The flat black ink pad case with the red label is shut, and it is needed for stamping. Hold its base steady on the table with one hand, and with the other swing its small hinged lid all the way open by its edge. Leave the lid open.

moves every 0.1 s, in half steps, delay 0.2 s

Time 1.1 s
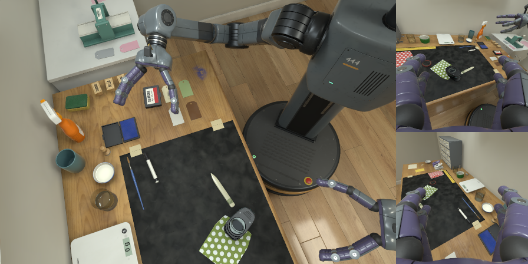C566 R456670352483537409401494516151t522413676i522587676m478587676r478413676e536712457 L576670268408538513507482598151t522588676i522412676m478412676r478588676e709710300

hold
Le510490495
Le529474490
Le539462487
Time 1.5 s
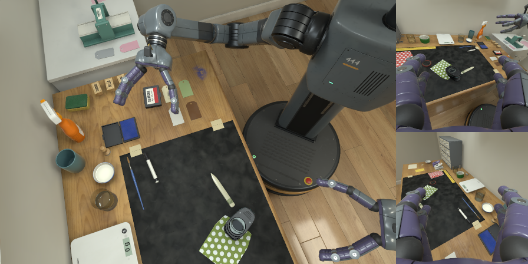C566 R456670352483537409401494516151t522413676i522587676m478587676r478413676e536713457 L575670268408538513507482598151t522588676i522412676m478412676r478588676e710710299

Le539458487
Le537458489
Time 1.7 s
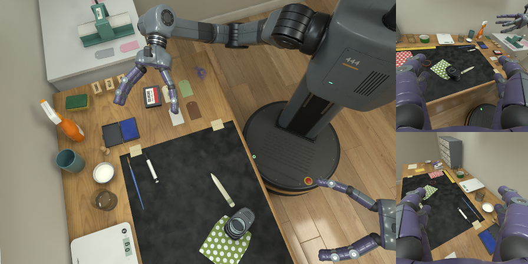C566 R456670352483537409401494516151t522413676i522587676m478587676r478413676e536712457 L575670268408538513507482598151t522588676i522412676m478412676r478588676e714706298

Le535458489
Le533458490
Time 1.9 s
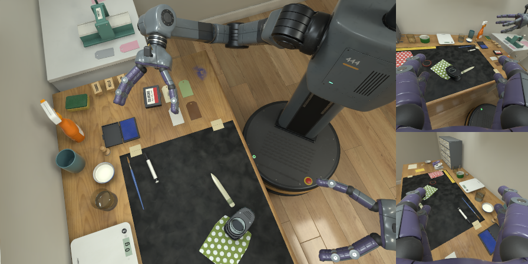C566 R456670352483537409401494516151t522413676i522587676m478587676r478413676e536712457 L575670268408538513507482598151t522588676i522412676m478412676r478588676e718701296

Le533458492
Le529456492
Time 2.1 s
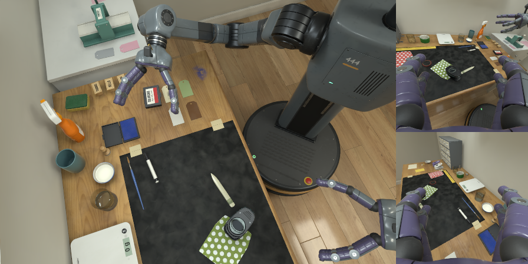C566 R456670352483537409401494516151t522413676i522587676m478587676r478413676e536713457 L575670268409538513507482598151t522588676i522412676m478412676r478588676e722696295

Le525458492
Le523460494
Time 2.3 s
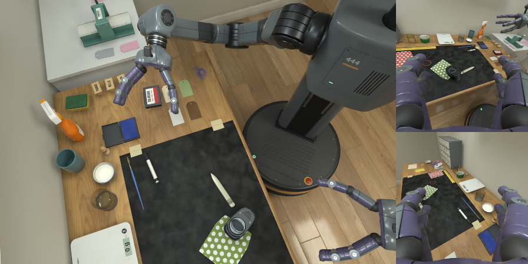C566 R456670352483537409401494516151t522413676i522587676m478587676r478413676e536712457 L575670268408538513507482598151t522588676i522412676m478412676r478588676e725691294

R500498502t500504500i500496500m500496500r500504500 L500500506e520464496
R500496506496504494500t500512500i500488500m500488500r500512500 L492498531494504504500e518480501
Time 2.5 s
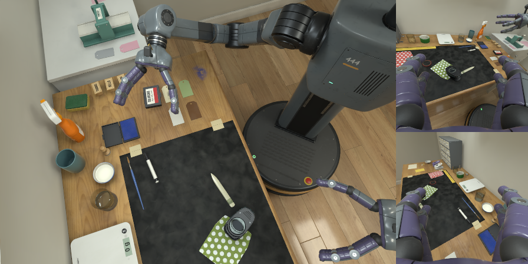C566 R456670352483537409401494516151t522413676i522587676m478587676r478413676e536712457 L575670268408538513507482598151t522588676i522412676m478412676r478588676e727687293

R499492510495510486500 L484496559489506507500
R499490514493514481500t500509500i500489500m500489500r500511500 L474496580485508509500
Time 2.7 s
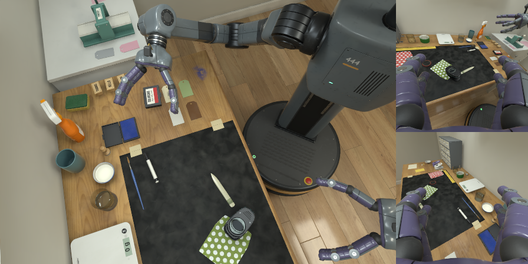C566 R456670352483536409402496517145t522418676i522582676m478582676r478418676e536713457 L575670271408537514508484598151t522588676i522412676m478412676r478588676e729684293

R499490518492516477500t500506500i500489500m500489500r500511500 L465496594483510511500
R496492520494516477500t500505500i500490500m500490500r500510500 L457498595483510511500
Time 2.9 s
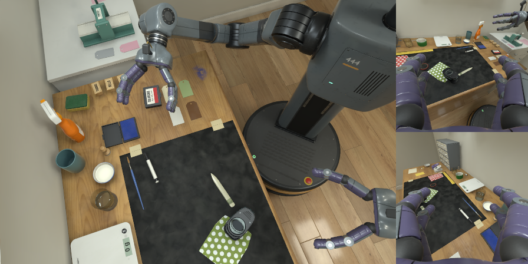C566 R456668354480535409403506524128t522426676i522573676m478573676r478427676e538713457 L571670282407535514512491599151t522588676i522412676m478412676r478588676e729685294

R496494520496516478500t500505500i500496500m500496500r500504500 L451498593483510511500
R496496522496518478500t500507500i500497500m500497500r500503500 L445500590483510509500
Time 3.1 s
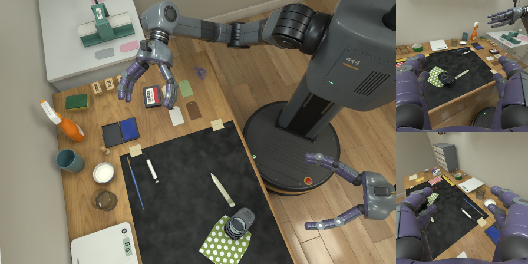C566 R455667356477535409406515529118t522429676i522566676m478566676r478434676e539713458 L566669292406532516516498599151t522588676i522412676m478412676r478588676e727687293

R494498524498520478500t500500501i500494500m500494500r500506500 L441502588485508509500
R494502524500518478500t500510501i500477500m500477500r500523500 L438504584485508509500
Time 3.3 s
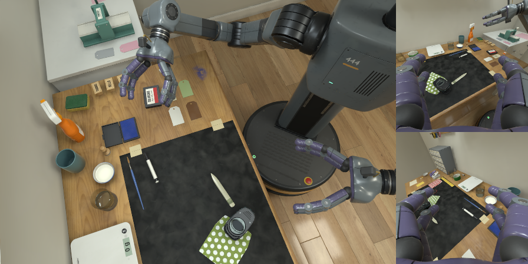C566 R455667358475536410409522534115t522432676i522566676m478566676r478434676e540713459 L561669300406530517519504598151t522588676i522412676m478412676r478588676e721690290

R496506526502518478500t500502500i500499500m500499500r500501500 L434504581485508509500
R496510528506520478500t500513499i500488500m500488500r500512500 L430506577485508507500
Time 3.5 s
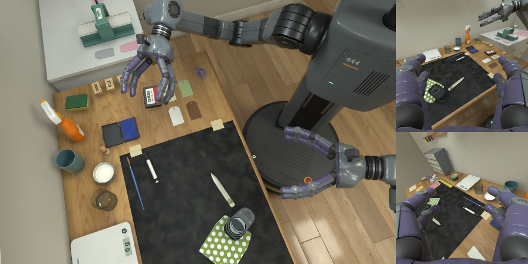C566 R454667361472538412413529540106t522434677i522559676m478559676r478441676e541712460 L554670309406527518521510597151t522588676i522412676m478412676r478588676e714694288

R494512530508520479500t500498498i500511499m500511499r500489499 L426508575487508507500
R494516532509518481500t500497499 L424508573487508507500
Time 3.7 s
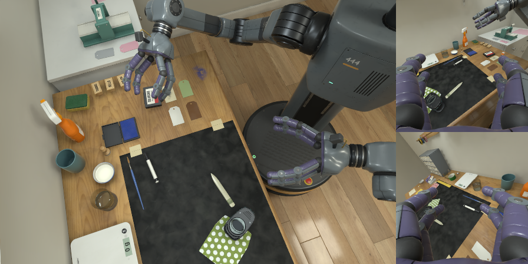C566 R454669364468542415419536547097t522439677i522556677m478556677r478444677e542711462 L547670318405526519524516596151t522588676i522412676m478412676r478588676e704697285

R493520534511518481500 L422510570487508507500
R495522534515520483500i500505500m500505500r500495500 L421510566487508507500
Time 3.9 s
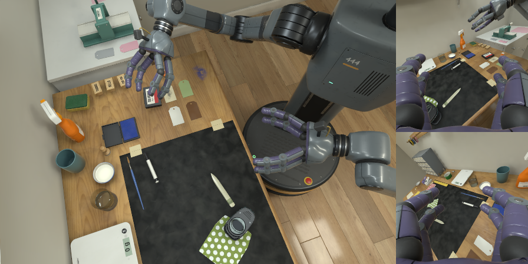C566 R453670368466547419426540554102t522438676i522559676m478559676r478441676e543709465 L538671326405524521526521594151t522588676i522412676m478412676r478588676e693701284

R495522534517520483500 L417510564487506507500e397526510
R495524536517518485500 L417512562487506507500e396522516
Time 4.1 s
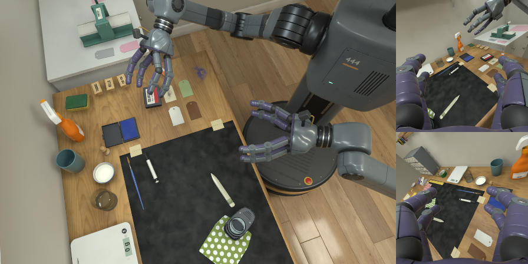C566 R452673372463553424433542561108t522436676i522563676m478563676r478437676e543707467 L530672333405522523528526592151t522588676i522412676m478412676r478588676e682703284

R493528538519518487500 L415512562488506505500e400514519
R493528538521518490500 L413514560488506505500e404508521
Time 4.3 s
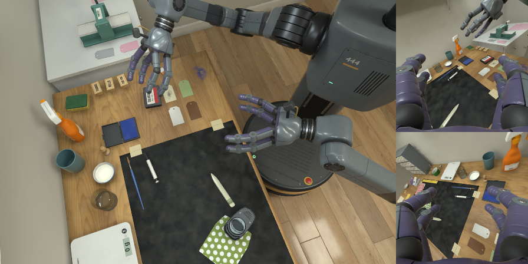C566 R452676376462560430440541569109t522436676i522564676m478564676r478436676e543704470 L521673340405520524530532590151t522588676i522412676m478412676r478588676e671706285

R493528538523518492500 L411514557487506507500
R493528540523518494500 L412514555489506507500
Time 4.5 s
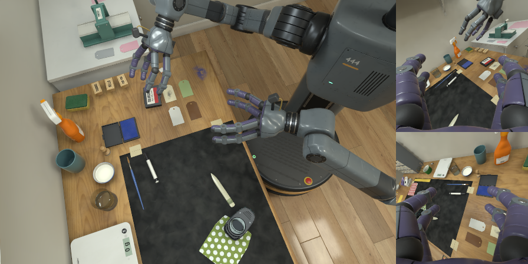C566 R450680381459569440448537577109t522436676i522564676m478564676r478436676e543701472 L509675349405519526531538587151t522588676i522412676m478412676r478588676e660707287

R493526540523518494500 L412514553490506505500
R493526540524520496500e493486508 L410516551490504505500
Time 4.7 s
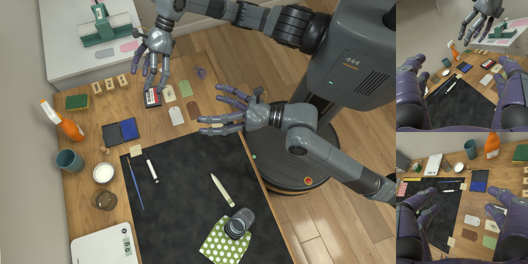C566 R450683385457573446453533582109t522436676i522564676m478564676r478436676e544698474 L502676354405518527532541585151t522588676i522412676m478412676r478588676e650706290

R491524539524520498500e492500497 L408516551490504505500
R491522539524518500500e494494502 L408516549490506505500
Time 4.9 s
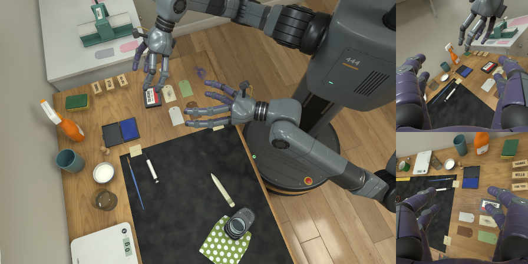C566 R449686390455578456460526588109t522436676i522564676m478564676r478436676e543697475 L492677359406517528533545583151t522588676i522412676m478412676r478588676e641705293

R491522539524518500500 L408516547492506505500
R491522539524520502500 L408516547492504505500
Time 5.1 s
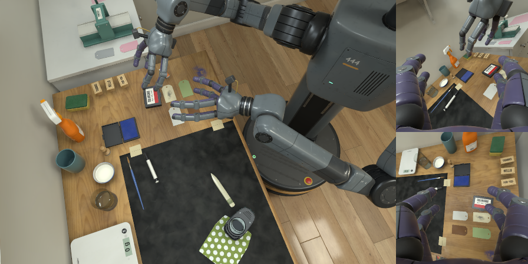C566 R448689394452581466466518592109t522436676i522564676m478564676r478436676e543696475 L482679365406516530534549580151t522588676i522412676m478412676r478588676e632702296

R491518537522520504500 L410516545490504505500e427468543
R494514530518516503500e500490506 L425514534492504505500
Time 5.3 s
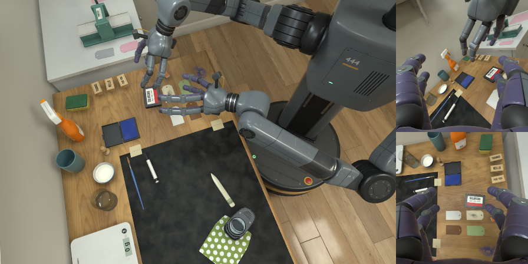C566 R446691399450583477473510596109t522436676i522564676m478564676r478436676e543694477 L472680371406515531534552578151t522588676i522412676m478412676r478588676e623699300

R494510522512510503500e498504498 L446510522496502504500
R497504510506506502500e498506496 L473506510
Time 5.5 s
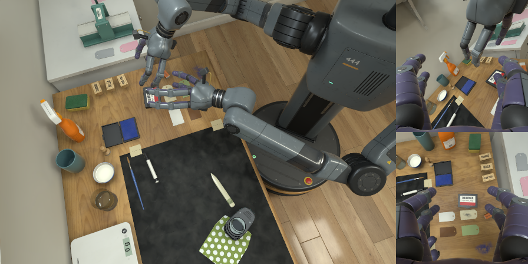C566 R445693403448584486479503598109t522436676i522564676m478564676r478436676e543692478 L463682375407514533535556575151t522588676i522412676m478412676r478588676e617695304

hold
R502498500502500500500
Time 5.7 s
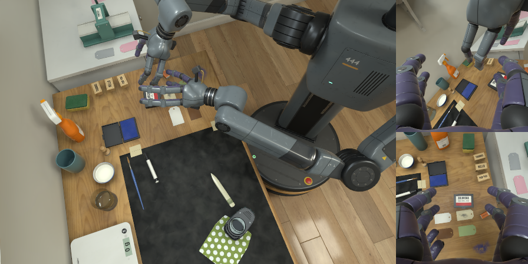C566 R445694404447584489481501598109t522436676i522564676m478564676r478436676e543693477 L460683377407514533535557575151t522588676i522412676m478412676r478588676e614694306

hold
L498500498
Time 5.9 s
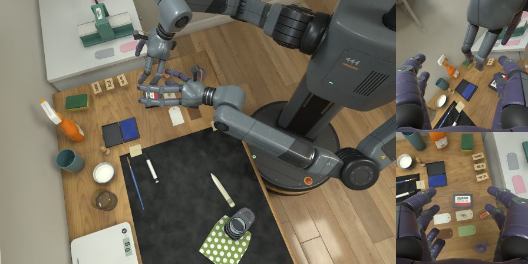C566 R445694405447584490482500598109t522436676i522564676m478564676r478436676e543693477 L460682377407514533535557575151t522588676i522412676m478412676r478588676e614694306

hold
R502502500 L500502500
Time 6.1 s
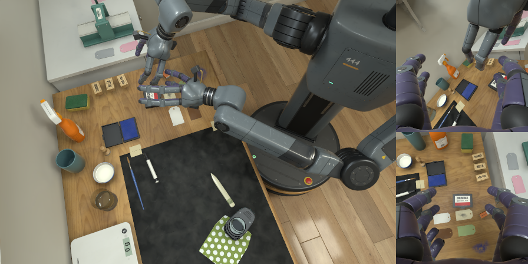C566 R445694405447584490481500598109t522436676i522564676m478564676r478436676e543693477 L460682377407514533535556575151t522588676i522412676m478412676r478588676e614694306

R502510500e500514500 L500512498e500510498
R500524498e500528500 L500526498e500524498
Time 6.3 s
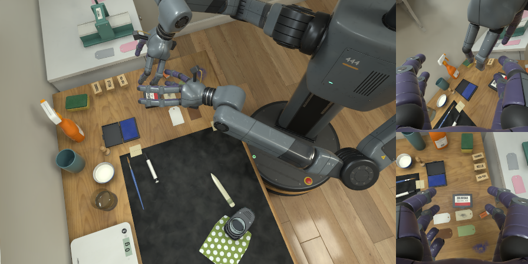C566 R445694405447584490481500598109t522436676i522564676m478564676r478436676e543693477 L460683377407514533535556575151t522588676i522412676m478412676r478588676e614694306

R500536498e500538500 L500538498e500536500
R500546500e504540500 L500546500e502542500
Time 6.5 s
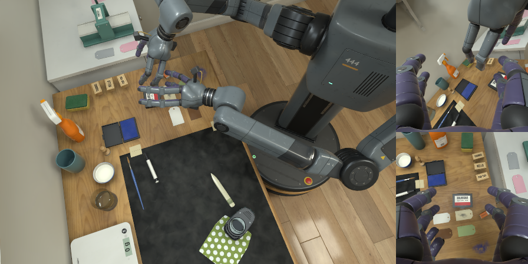C566 R445696405447584490481500598109t522436676i522564676m478564676r478436676e543696477 L460685377407514533535556575151t522588676i522412676m478412676r478588676e614696306

R500550500e506544500 L502548500e502544500
R502544500e504542500 L502542500e500542500
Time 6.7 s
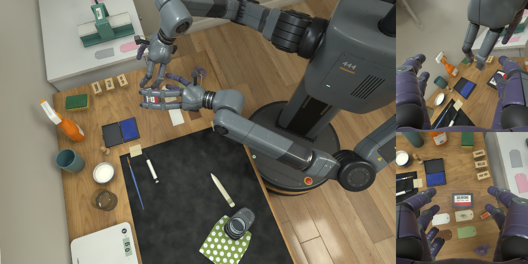C566 R445702404447584490481500598109t522436676i522564676m478564676r478436676e543700477 L460691377407514533535556575151t522588676i522412676m478412676r478588676e614701306

R502538500e500540500 L500540500e500540500
R500538500e500540500 L500540500e498540500
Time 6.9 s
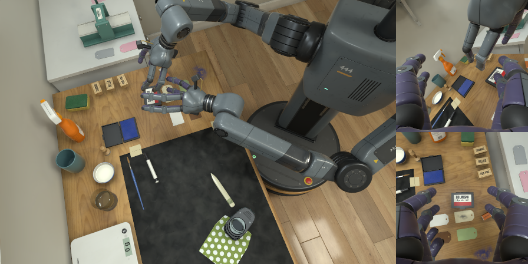C566 R445707405447584490481500598109t522436676i522564676m478564676r478436676e544705477 L460696376406514533535556575151t522588676i522412676m478412676r478588676e614705306

R500540500e500540500 L500540500e500540500
R500542498e502540500 L500540500e500540500
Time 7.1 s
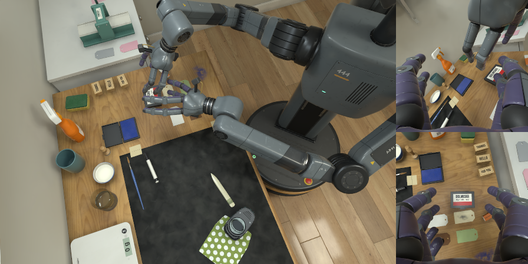C566 R445711405447584490481500598109t522436676i522564676m478564676r478436676e544709477 L460700376406514533535556575151t522588676i522412676m478412676r478588676e614710306

R502538498e500538500 L500536500e500538500
R502536500e500538500 L502536500e500538500
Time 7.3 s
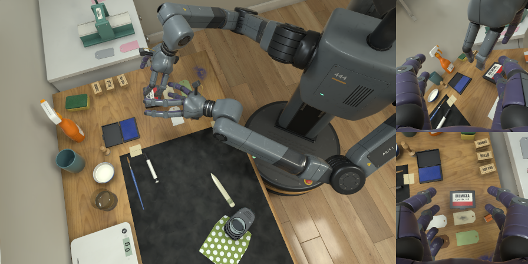C566 R445717404447584490481500598109t522436676i522564676m478564676r478436676e544714477 L460706376406514533535556575151t522588676i522412676m478412676r478588676e614714306

R500536500e500538500 L502536500e500538500
R500536500e500538500 L500536500e500536500
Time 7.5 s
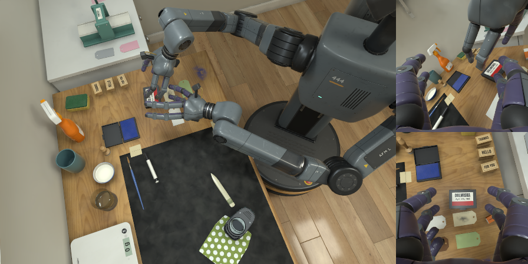C566 R445720404447584490481500598109t522436676i522564676m478564676r478436676e544718477 L460709377407514533535556575151t522588676i522412676m478412676r478588676e614718306

R500536500e500536500 L500536500e498536500
R500536500e500538500 L500536500e500538500
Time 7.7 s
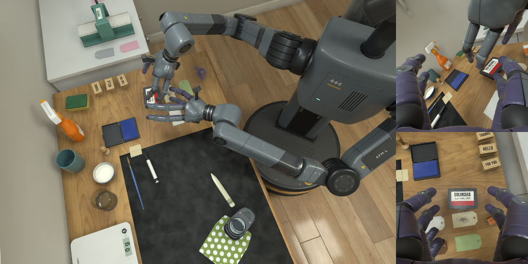C566 R445724404447584490481500598109t522436676i522564676m478564676r478436676e544722477 L460713377406514533535556575151t522588676i522412676m478412676r478588676e614722306

R500536500e498538500 L502536500e500538500
R500530500e496536500 L500530500e498536498
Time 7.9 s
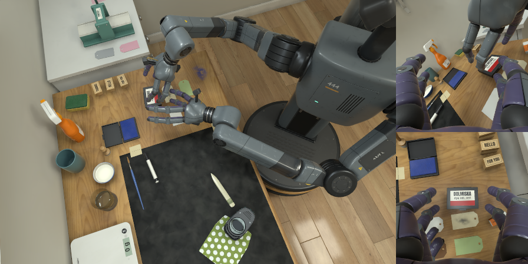C566 R445728405447584490481500598109t522436676i522564676m478564676r478436676e544726477 L460717377407514533535556575151t522588676i522412676m478412676r478588676e614726306

R502518500e492530499 L500520500e496528498
Le498514500
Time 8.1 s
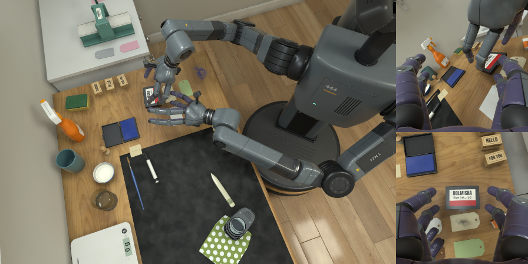C566 R445731405447584490481500598109t522436676i522564676m478564676r478436676e543730477 L460720377406514533535556575151t522588676i522412676m478412676r478588676e614730306

hold
R500500500
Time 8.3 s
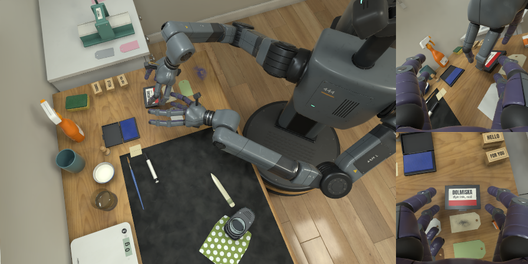C566 R445732404447584490481500598109t522436676i522564676m478564676r478436676e543732477 L460721377407514533535556575151t522588676i522412676m478412676r478588676e614732306

hold
hold
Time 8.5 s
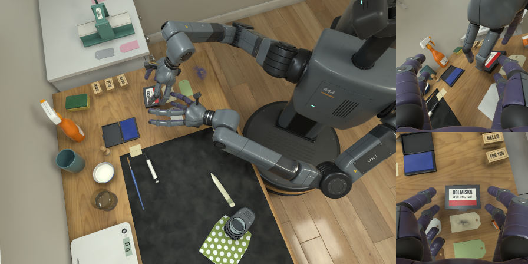C566 R445732404447584490481500598109t522436676i522564676m478564676r478436676e543732477 L460721377407514533535556575151t522588676i522412676m478412676r478588676e614732306

R484510497500500496500 L487516509
R470520496501500490500 L479528518498500500500e483490515
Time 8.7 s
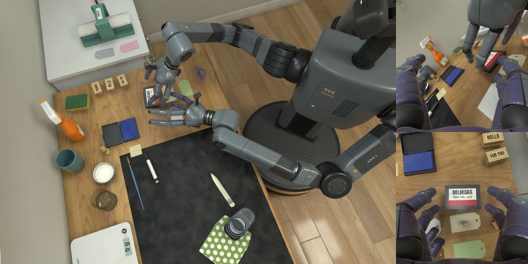C566 R445732404447584490481500598109t522436676i522564676m478564676r478436676e543732477 L460721377407514533535556575151t522588676i522412676m478412676r478588676e614732306

R474530496501500490500 L481524517e483484507
R490532499500500494500 L491512507e492486497
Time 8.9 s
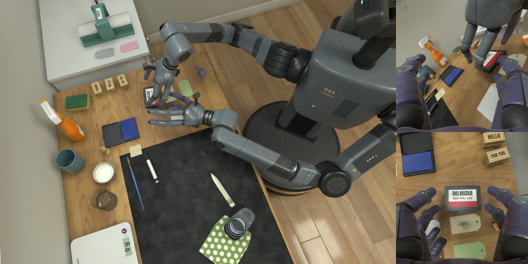C566 R441735404451586490481500598109t522436676i522564676m478564676r478436676e539730476 L457725379407514533535557574151t522588676i522412676m478412676r478588676e612731308

R502524500 L498504500e496492498
R504518500t500505500i500496500m500496500r500504500 L500502500e498496500
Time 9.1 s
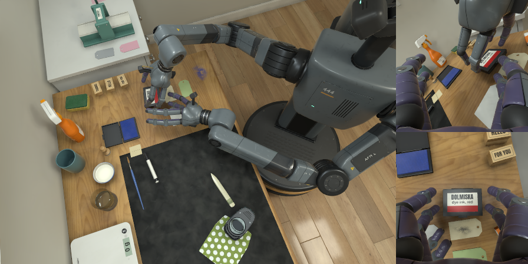C566 R440738404452587490481501598109t522436676i522564676m478564676r478436676e539730476 L456726379407514532535557575151t522588676i522412676m478412676r478588676e611730308

R500512500 L498506502e498498500
R500506500i500496500m500496500r500504500 L496506502
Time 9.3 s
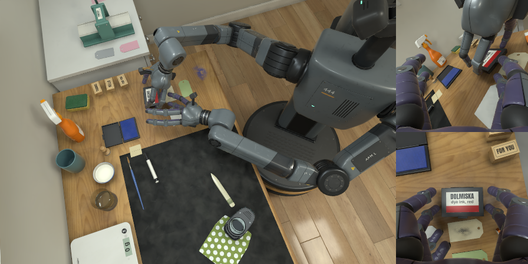C566 R441740404452587491481500598107t522437676i522564676m478564676r478436676e540731477 L456726379406514532535557574151t522588676i522412676m478412676r478588676e610729308

Rt500503500i500496500m500496500r500504500 L498504500
R502502498t500510500i500485500m500484500r500515500 L498504500
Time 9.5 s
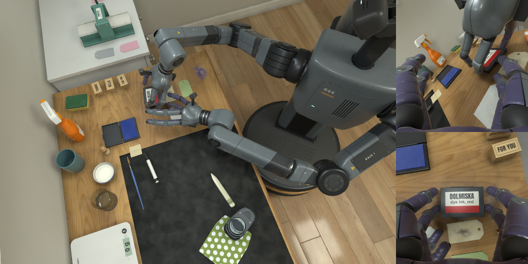C566 R441741404452587491482500598101t522441676i522561676m478562676r478439676e540731477 L455727380407514533535557574151t522588676i522412676m478412676r478588676e610729308

R506502496t500519499i500472498m500470498r500529498 L496506502
R511502493t500519499i500473498m500469498r500530498 L496506502e496490498
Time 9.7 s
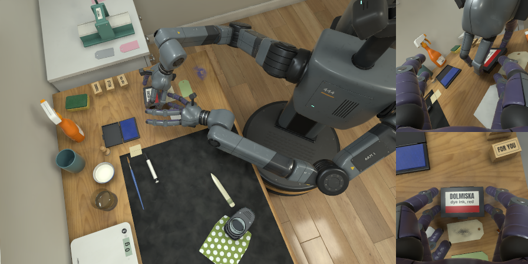C566 R441741404452587491481500598086t522447676i522552676m478560676r478441676e540731477 L455727380407514532535557574151t522588676i522412676m478412676r478588676e610729308

R519502487t500490500i500512500m500499500r500499500 L496504500e494482494
R523502484 L496502498e494482494
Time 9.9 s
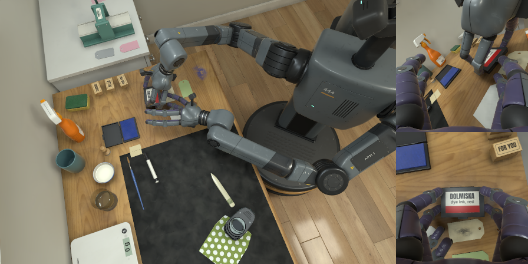C566 R442741403452587491481500598060t522458675i522537675m478560676r478442676e540731477 L455728380407514532535557575151t522588676i522412676m478412676r478588676e610728308

R521502486 L496502500e496490498
R515502491 Le496494500
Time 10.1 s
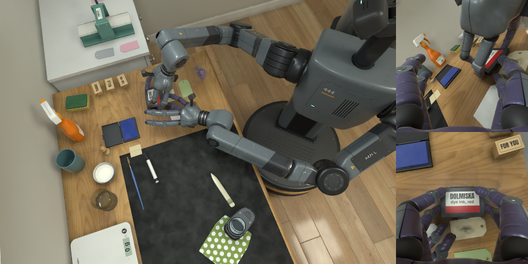C566 R444741402452587491481500598086t522446676i522551676m478561676r478440676e541731477 L454728380407514533535557575151t522588676i522412676m478412676r478588676e609726307

R508502495 L498502500
R504502498m500497501
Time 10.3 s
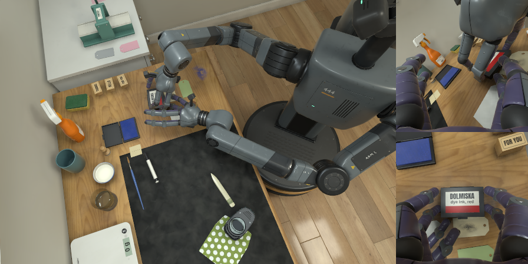C566 R446741401452587491482500598098t522441676i522558676m478561676r478440676e541731477 L454728380407514533535557575151t522588676i522412676m478412676r478587676e609725307

Rm500496501
hold
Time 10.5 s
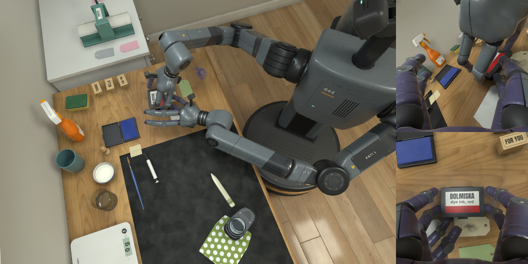C566 R446741400452587491481500598099t522441676i522559676m478561676r478440676e542731477 L454728380407514533535557575151t522588676i522412676m478412676r478587676e608725307

R500502500m500495500
R498496500500500498500 L498500498r500501500
R498488500m500495500r500502500 L496498498
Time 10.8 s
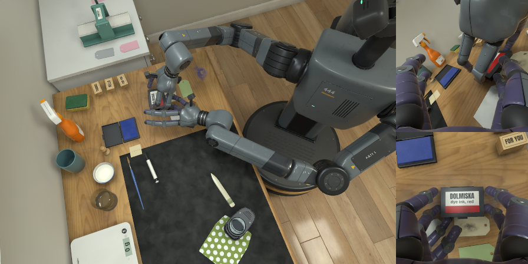C566 R446741400452587491481500598099t522441676i522559676m478561676r478440676e541731477 L454728380407514533535557575151t522588676i522412676m478412676r478587676e608725307

R496480498
R496478498500500498500m500496500r500503500 L500496500
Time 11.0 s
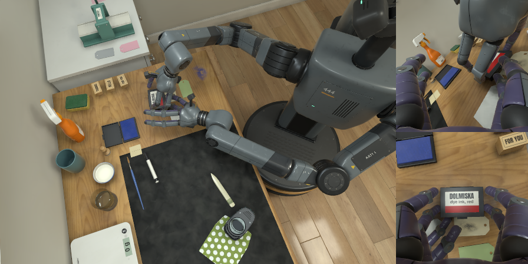C566 R446739400452588491481500598099t522441676i522559676m478560676r478439676e540731477 L453728379407515533535557575151t522588676i522412676m478412676r478588676e608725307

R494480498500500500500 L502488500
R494484500r500504500 L504482500
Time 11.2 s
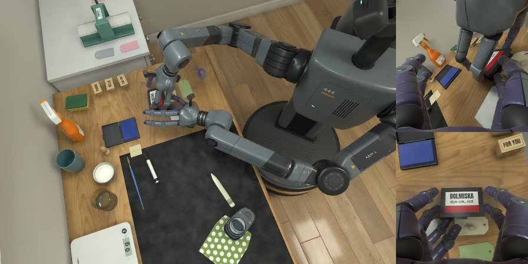C566 R446737400453588491481500598099t522441676i522559676m478560676r478439676e538730476 L453728379407515533535557574151t522588676i522412676m478412676r478588676e608724307

R496490502 L498484500e496490498
L490488499e490478497
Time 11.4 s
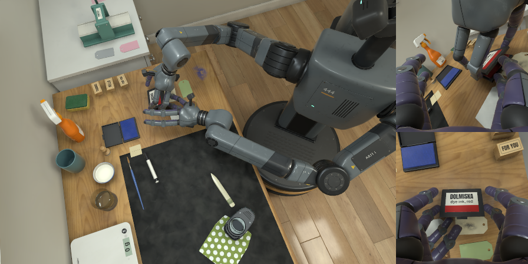C566 R445736400453588491481500598099t522441676i522559676m478559676r478439676e537730476 L454726380407514533535557574151t522588676i522412676m478412676r478588676e608724306

R500498498r500505500 L488494499e488474497
L490502497e492478497
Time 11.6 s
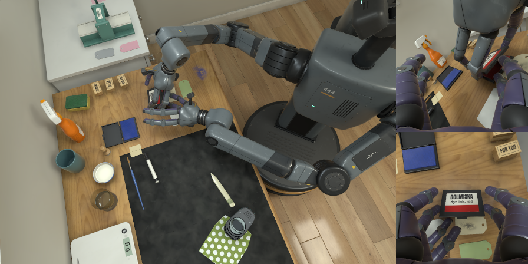C566 R445735400453588491481500598099t522441676i522559676m478559676r478439676e537730476 L453725379407514533535557574151t522588676i522412676m478412676r478588676e607722306

Rr500505500 L496504500e494482498
Rr500505500 L498508500e498490498
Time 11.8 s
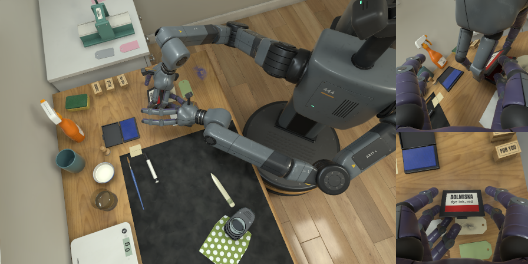C566 R445735400453588491481500598099t522441676i522559676m478559676r478440676e536730476 L451725379407514533535557574151t522588676i522412676m478412676r478588676e606719306

Rm500495501 L500510500e500498498
Rr500506500 L500512500e500502500
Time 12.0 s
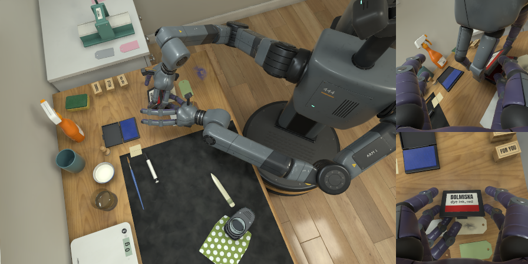C566 R445735400452587491481500598099t522441676i522559676m478560676r478440676e537729476 L451726379407514533535557575151t522588676i522412676m478412676r478588676e606718306

L500512498e500504502
Lr500502499e502504502
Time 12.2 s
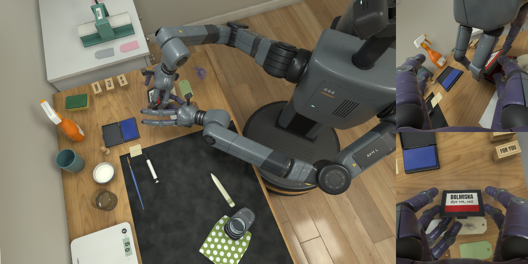C566 R445735400452587491481500598099t522441676i522559676m478560676r478440676e536730476 L451726379407514533535557575151t522588676i522412676m478412676r478586677e606718305

Rm500495500
Rr500506500 Lr500504498
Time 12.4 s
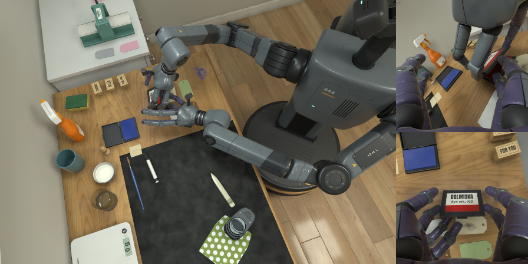C566 R445735400452587491481500598099t522441676i522559676m478560676r478440676e537729476 L452727380407514533535556575151t522588676i522412676m478412676r478585677e606718305

hold
R496494500r500507500 Lr500505498
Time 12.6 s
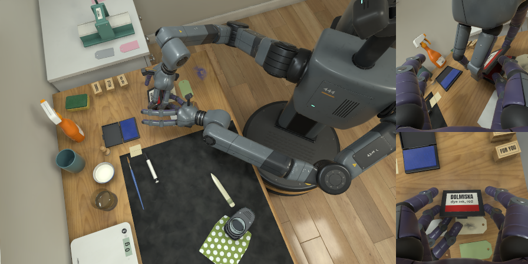C566 R445735400452587491482500598099t522441676i522559676m478560676r478440676e537729476 L452727380407514533535556575151t522587676i522412676m478412676r478585677e606718305

R494486500500500502500 Lr500506498
R490480499500500504500m500495500 L498506498
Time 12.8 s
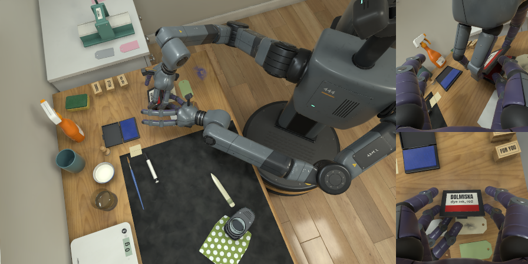C566 R444735400452587491482500598099t522441676i522559676m478559676r478440676e536729476 L452727380407514533535556575151t522587676i522412676m478412676r478585677e606718305

R486478499500500504500 Lr500506497
R478478496498500504500r500507501 Lr500506497
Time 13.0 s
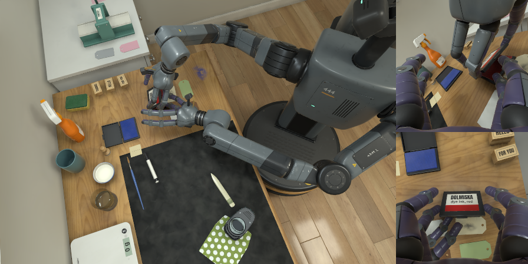C566 R443733400451587491482500598099t522441676i522559676m478559676r478440676e535729476 L452727379407514533535556575151t522587676i522412676m478412676r478586677e606718305

R474480494498500504500 Lr500506497
R470484494500498506500r500508501 Lr500507498
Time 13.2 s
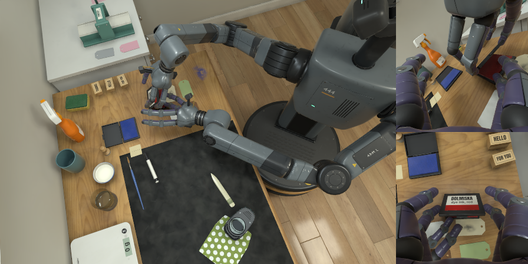C566 R441730399450586490482500598099t522441676i522559676m478559676r478440676e533728475 L452727379407514533535556575151t522587676i522412676m478412676r478586676e606718306

R468486494500498506500m500494499
R468492496500500506500r500507500
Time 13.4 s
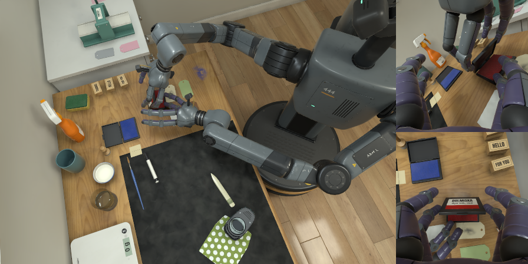C566 R438728399448585490481500598099t522441676i522559676m478560676r478441676e531727474 L451727379407514533535556575151t522587676i522412676m478412676r478586676e606718306

R468498496500500506500
R466502493500500506500 Lr500507497
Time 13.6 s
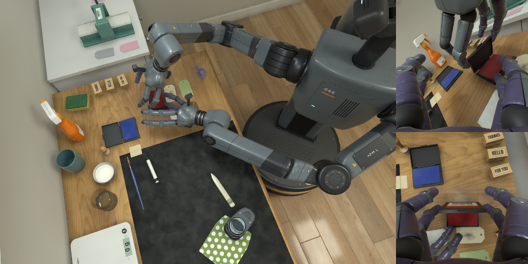C566 R434727398447584490481500598099t522441676i522559676m478560676r478441676e529726474 L451727379407514533535556575151t522587676i522412676m478412676r478587676e606718306

R468506494497500508500
R470512494497500510500 Lr500508497
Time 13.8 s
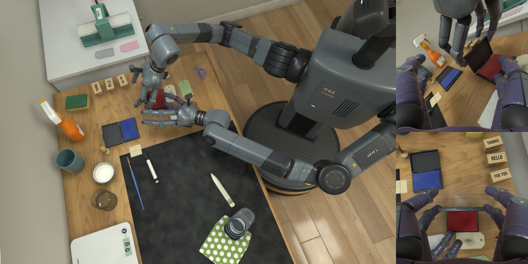C566 R431727397445583489481500598099t522441676i522559676m478560675r478441676e528726473 L451727379407514533535556575151t522587676i522412676m478412676r478586676e606718306

R474518496499500510500m500493501
R476522496499500508500
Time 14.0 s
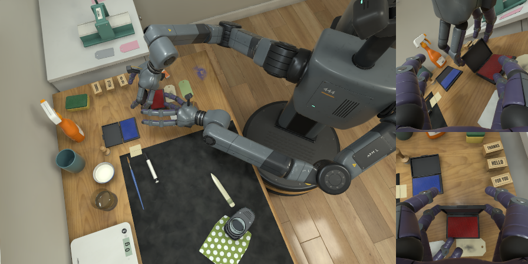C566 R427729397442581489481500598099t522441676i522559676m478560675r478441676e528726473 L451727379407514533535556575151t522587676i522412676m478412676r478586676e606718306

R480526496497500508500 Lr500508497
R484526497497500508500m500492501 Lr500508497
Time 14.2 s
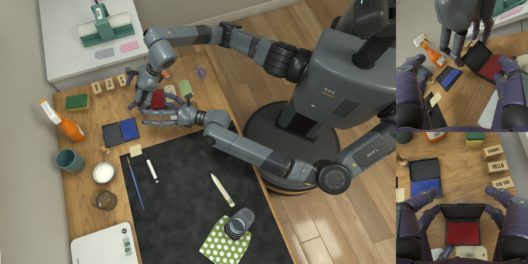C566 R425731396440579489481500598099t522441676i522559676m478560676r478441676e529727473 L451727379407514533535556575151t522587676i522412676m478412676r478587676e606718306

R490526497499500508500
R494524498500500506500r500507499
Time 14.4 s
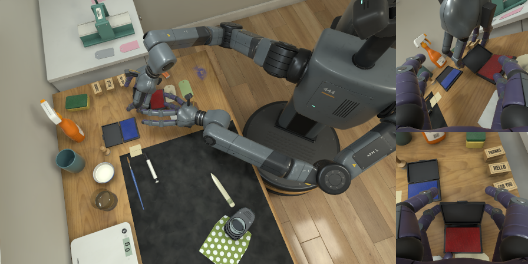C566 R423734396438577488481500598099t522441676i522559676m478560676r478441676e530728473 L451727379407514533535556575151t522587676i522412676m478412676r478587676e606718306

R498524498498500506500m500492500
R498520500 Lr500509496
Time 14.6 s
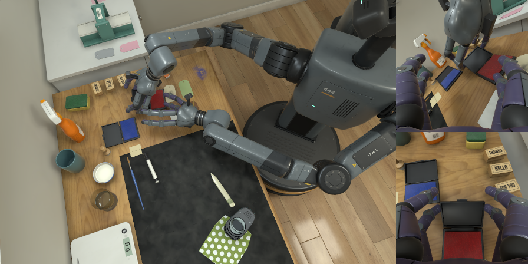C566 R422736396436576488481500598099t522441676i522559676m478560676r478441676e532729474 L451726379407514533535556575151t522587676i522412676m478412676r478587676e606718306

R500516500500500502500m500491500
Rr500507500
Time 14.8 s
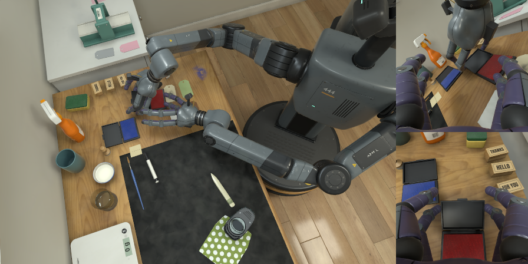C566 R421738396435575487481500598099t522441676i522559676m478560676r478441675e533730474 L451726379407514533535556575151t522587676i522412676m478412676r478587676e606718306

R502504500
Rm500491500
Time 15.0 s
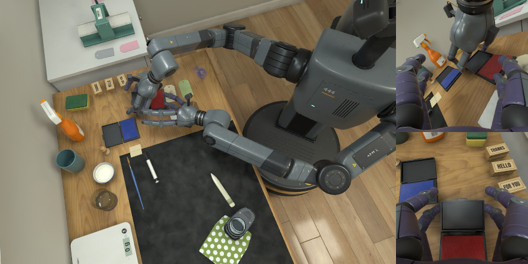C566 R421739396434574488481500598099t522441676i522559676m478560676r478441675e534730474 L451726379407514533535556575151t522587676i522412676m478412676r478587676e606718306

Rr500507501
L498508498
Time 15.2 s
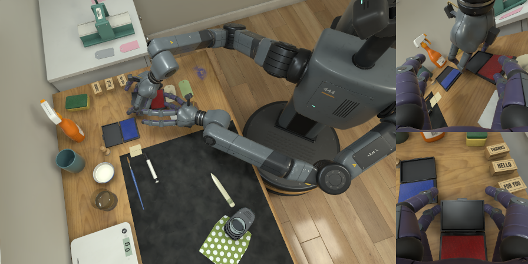C566 R421740396434574488481500598099t522441676i522559676m478559676r478441675e534730474 L451726379407514533535556575151t522587676i522412676m478412676r478587676e606718306

Rt500497500i500503500m500495500r500503501
R500498500t500494500i500506500m500499500r500499501
Rm500500501r500499501
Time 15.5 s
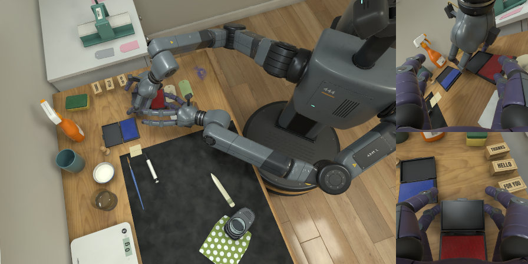C566 R422739396434574487481500598102t522439676i522560676m478560676r478440676e534730474 L451726379407514533535556575151t522587676i522412676m478412676r478588676e606718305

Rr500498501
Rm500501500r500498500
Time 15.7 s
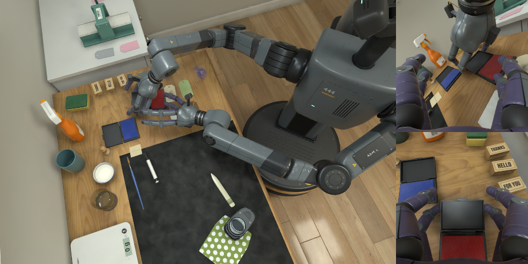C566 R422739396434574487481500598108t522436676i522563676m478561676r478439676e534730474 L451726379407514533535556575151t522587676i522412676m478412676r478588676e606718305

Rm500501500r500497499
Rm500502500r500497499
Rm500503500
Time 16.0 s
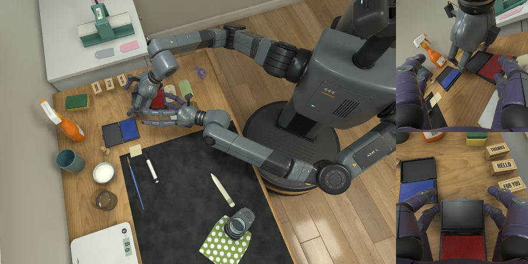C566 R422739396434574487481500598110t522435676i522564676m478562676r478437676e534730474 L451726379407514533535556575151t522587676i522412676m478412676r478588676e606718305

hold
Rm500502499
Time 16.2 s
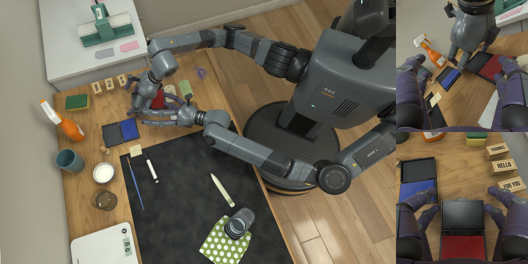C566 R422739396434574487481500598110t522435676i522564676m478563677r478436676e534730474 L451726379407514533535556575151t522587676i522412676m478412676r478588676e606718306

R500496500
R500484500 L500496498
R504470500t500497500i500503500m500503500r500497500 L502482498
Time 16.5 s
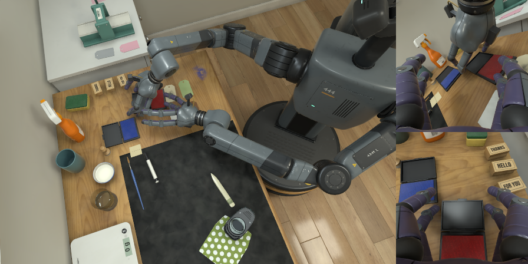C566 R422739396434574488481500598110t522435676i522564676m478564676r478435676e534730474 L451726379407514533535556575151t522587676i522412676m478412676r478588676e606718306

R512450503t500489500i500512500m500512500r500489500 L521464490494500496500
R519432507t500480500i500519500m500520500r500481500 L544448479493500487500r500497501
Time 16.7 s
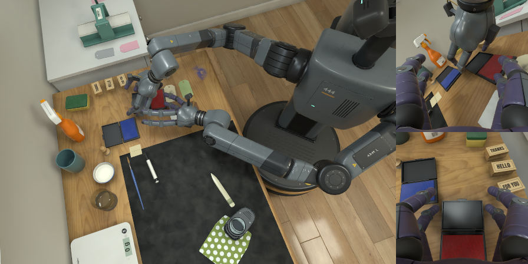C566 R422737396434574487481500598110t522435676i522565676m478565676r478435676e533730474 L451726379407514533535556575151t522588676i522412676m478412676r478592674e606717305

R535424517t500482500i500519500m500519500r500481500 L565440463492500479500r500493503
R546424528500500500500 L574440455490500471500
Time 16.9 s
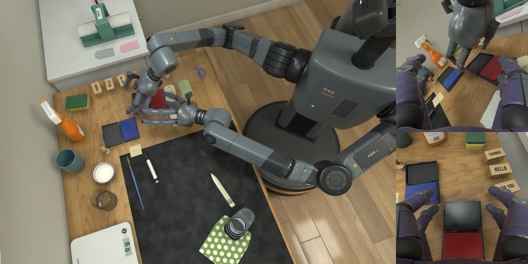C566 R423731396434574487481500598125t522428676i522572676m478572676r478429676e532729474 L454721378407518532536557574151t522588676i522412676m478412676r478595673e608714300

R553432538t500496500r500495500 L576442450490500469500
R557442542t500499500i500501500m500501500 L576444450490500469500r500498501
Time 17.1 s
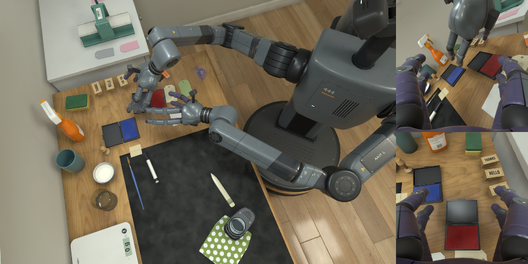C566 R427722398434574487481500598151t522414676i522585676m478586676r478415676e532729474 L462715373409526531541556572151t522588676i522412676m478412676r478591675e612705293

R553456540 L568452453490502469500
R544468533 L553462462490502471500
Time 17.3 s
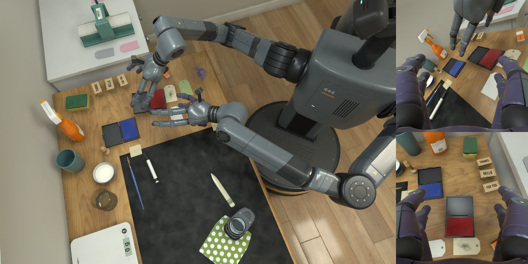C566 R433715403434574487481500598151t522412676i522587676m478587676r478412676e535730475 L470710368412537530547553571151t522588676i522412676m478412676r478589676e616698287

R530482522 L534476474492500477500
R517492515 L519486485495500486500
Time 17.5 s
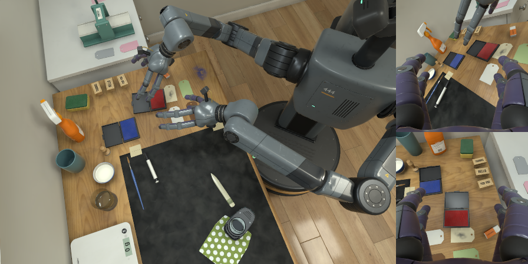C566 R439711407434574487481500598151t522412676i522588676m478588676r478412676e538731475 L477705363417548529553550568151t522588676i522412676m478412676r478588676e618692284

R508496507 L509494493
hold
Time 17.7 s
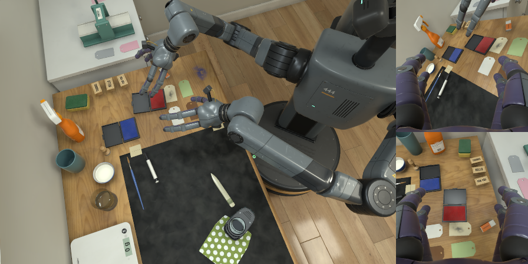C566 R442709409434574487481500598151t522412676i522588676m478588676r478412676e539731476 L481703360420554527556548567151t522588676i522412676m478412676r478588676e619689284

hold
hold
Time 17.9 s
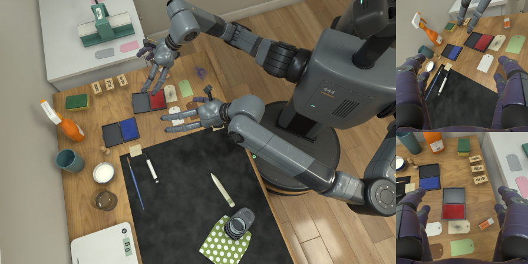C566 R442709410434574487481500598151t522412676i522588676m478588676r478412676e539731476 L481703360421556527557548567151t522588676i522412676m478412676r478588676e619689284

hold
hold
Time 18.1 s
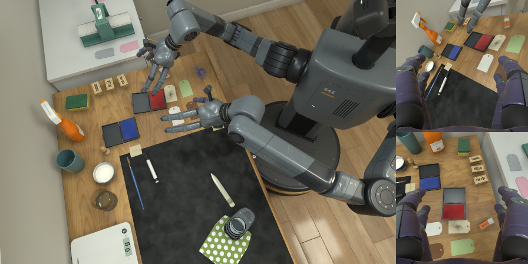C566 R442709409434574487481500598151t522412676i522588676m478588676r478412676e539731476 L481703360421556527557548567151t522588676i522412676m478412676r478588676e619689284

hold
hold
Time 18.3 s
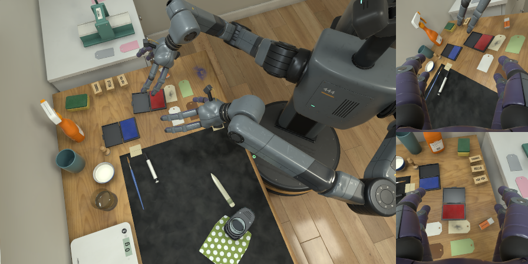C566 R442709410434574487481500598151t522412676i522588676m478588676r478412676e539731476 L481703360421556527557548567151t522588676i522412676m478412676r478588676e619689284

hold
hold
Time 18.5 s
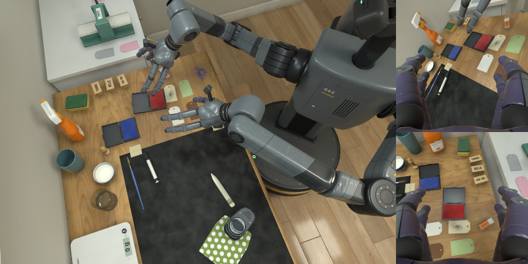C566 R442709410434574487481500598151t522412676i522588676m478588676r478412676e539731476 L481703360421556527557548567151t522588676i522412676m478412676r478588676e619689284

hold
hold
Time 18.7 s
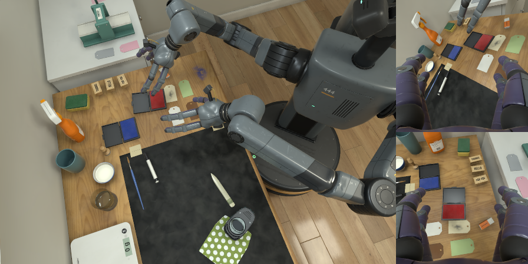C566 R442709410434574487481500598151t522412676i522588676m478588676r478412676e539731476 L481703360421556527557548567151t522588676i522412676m478412676r478588676e619689284

done
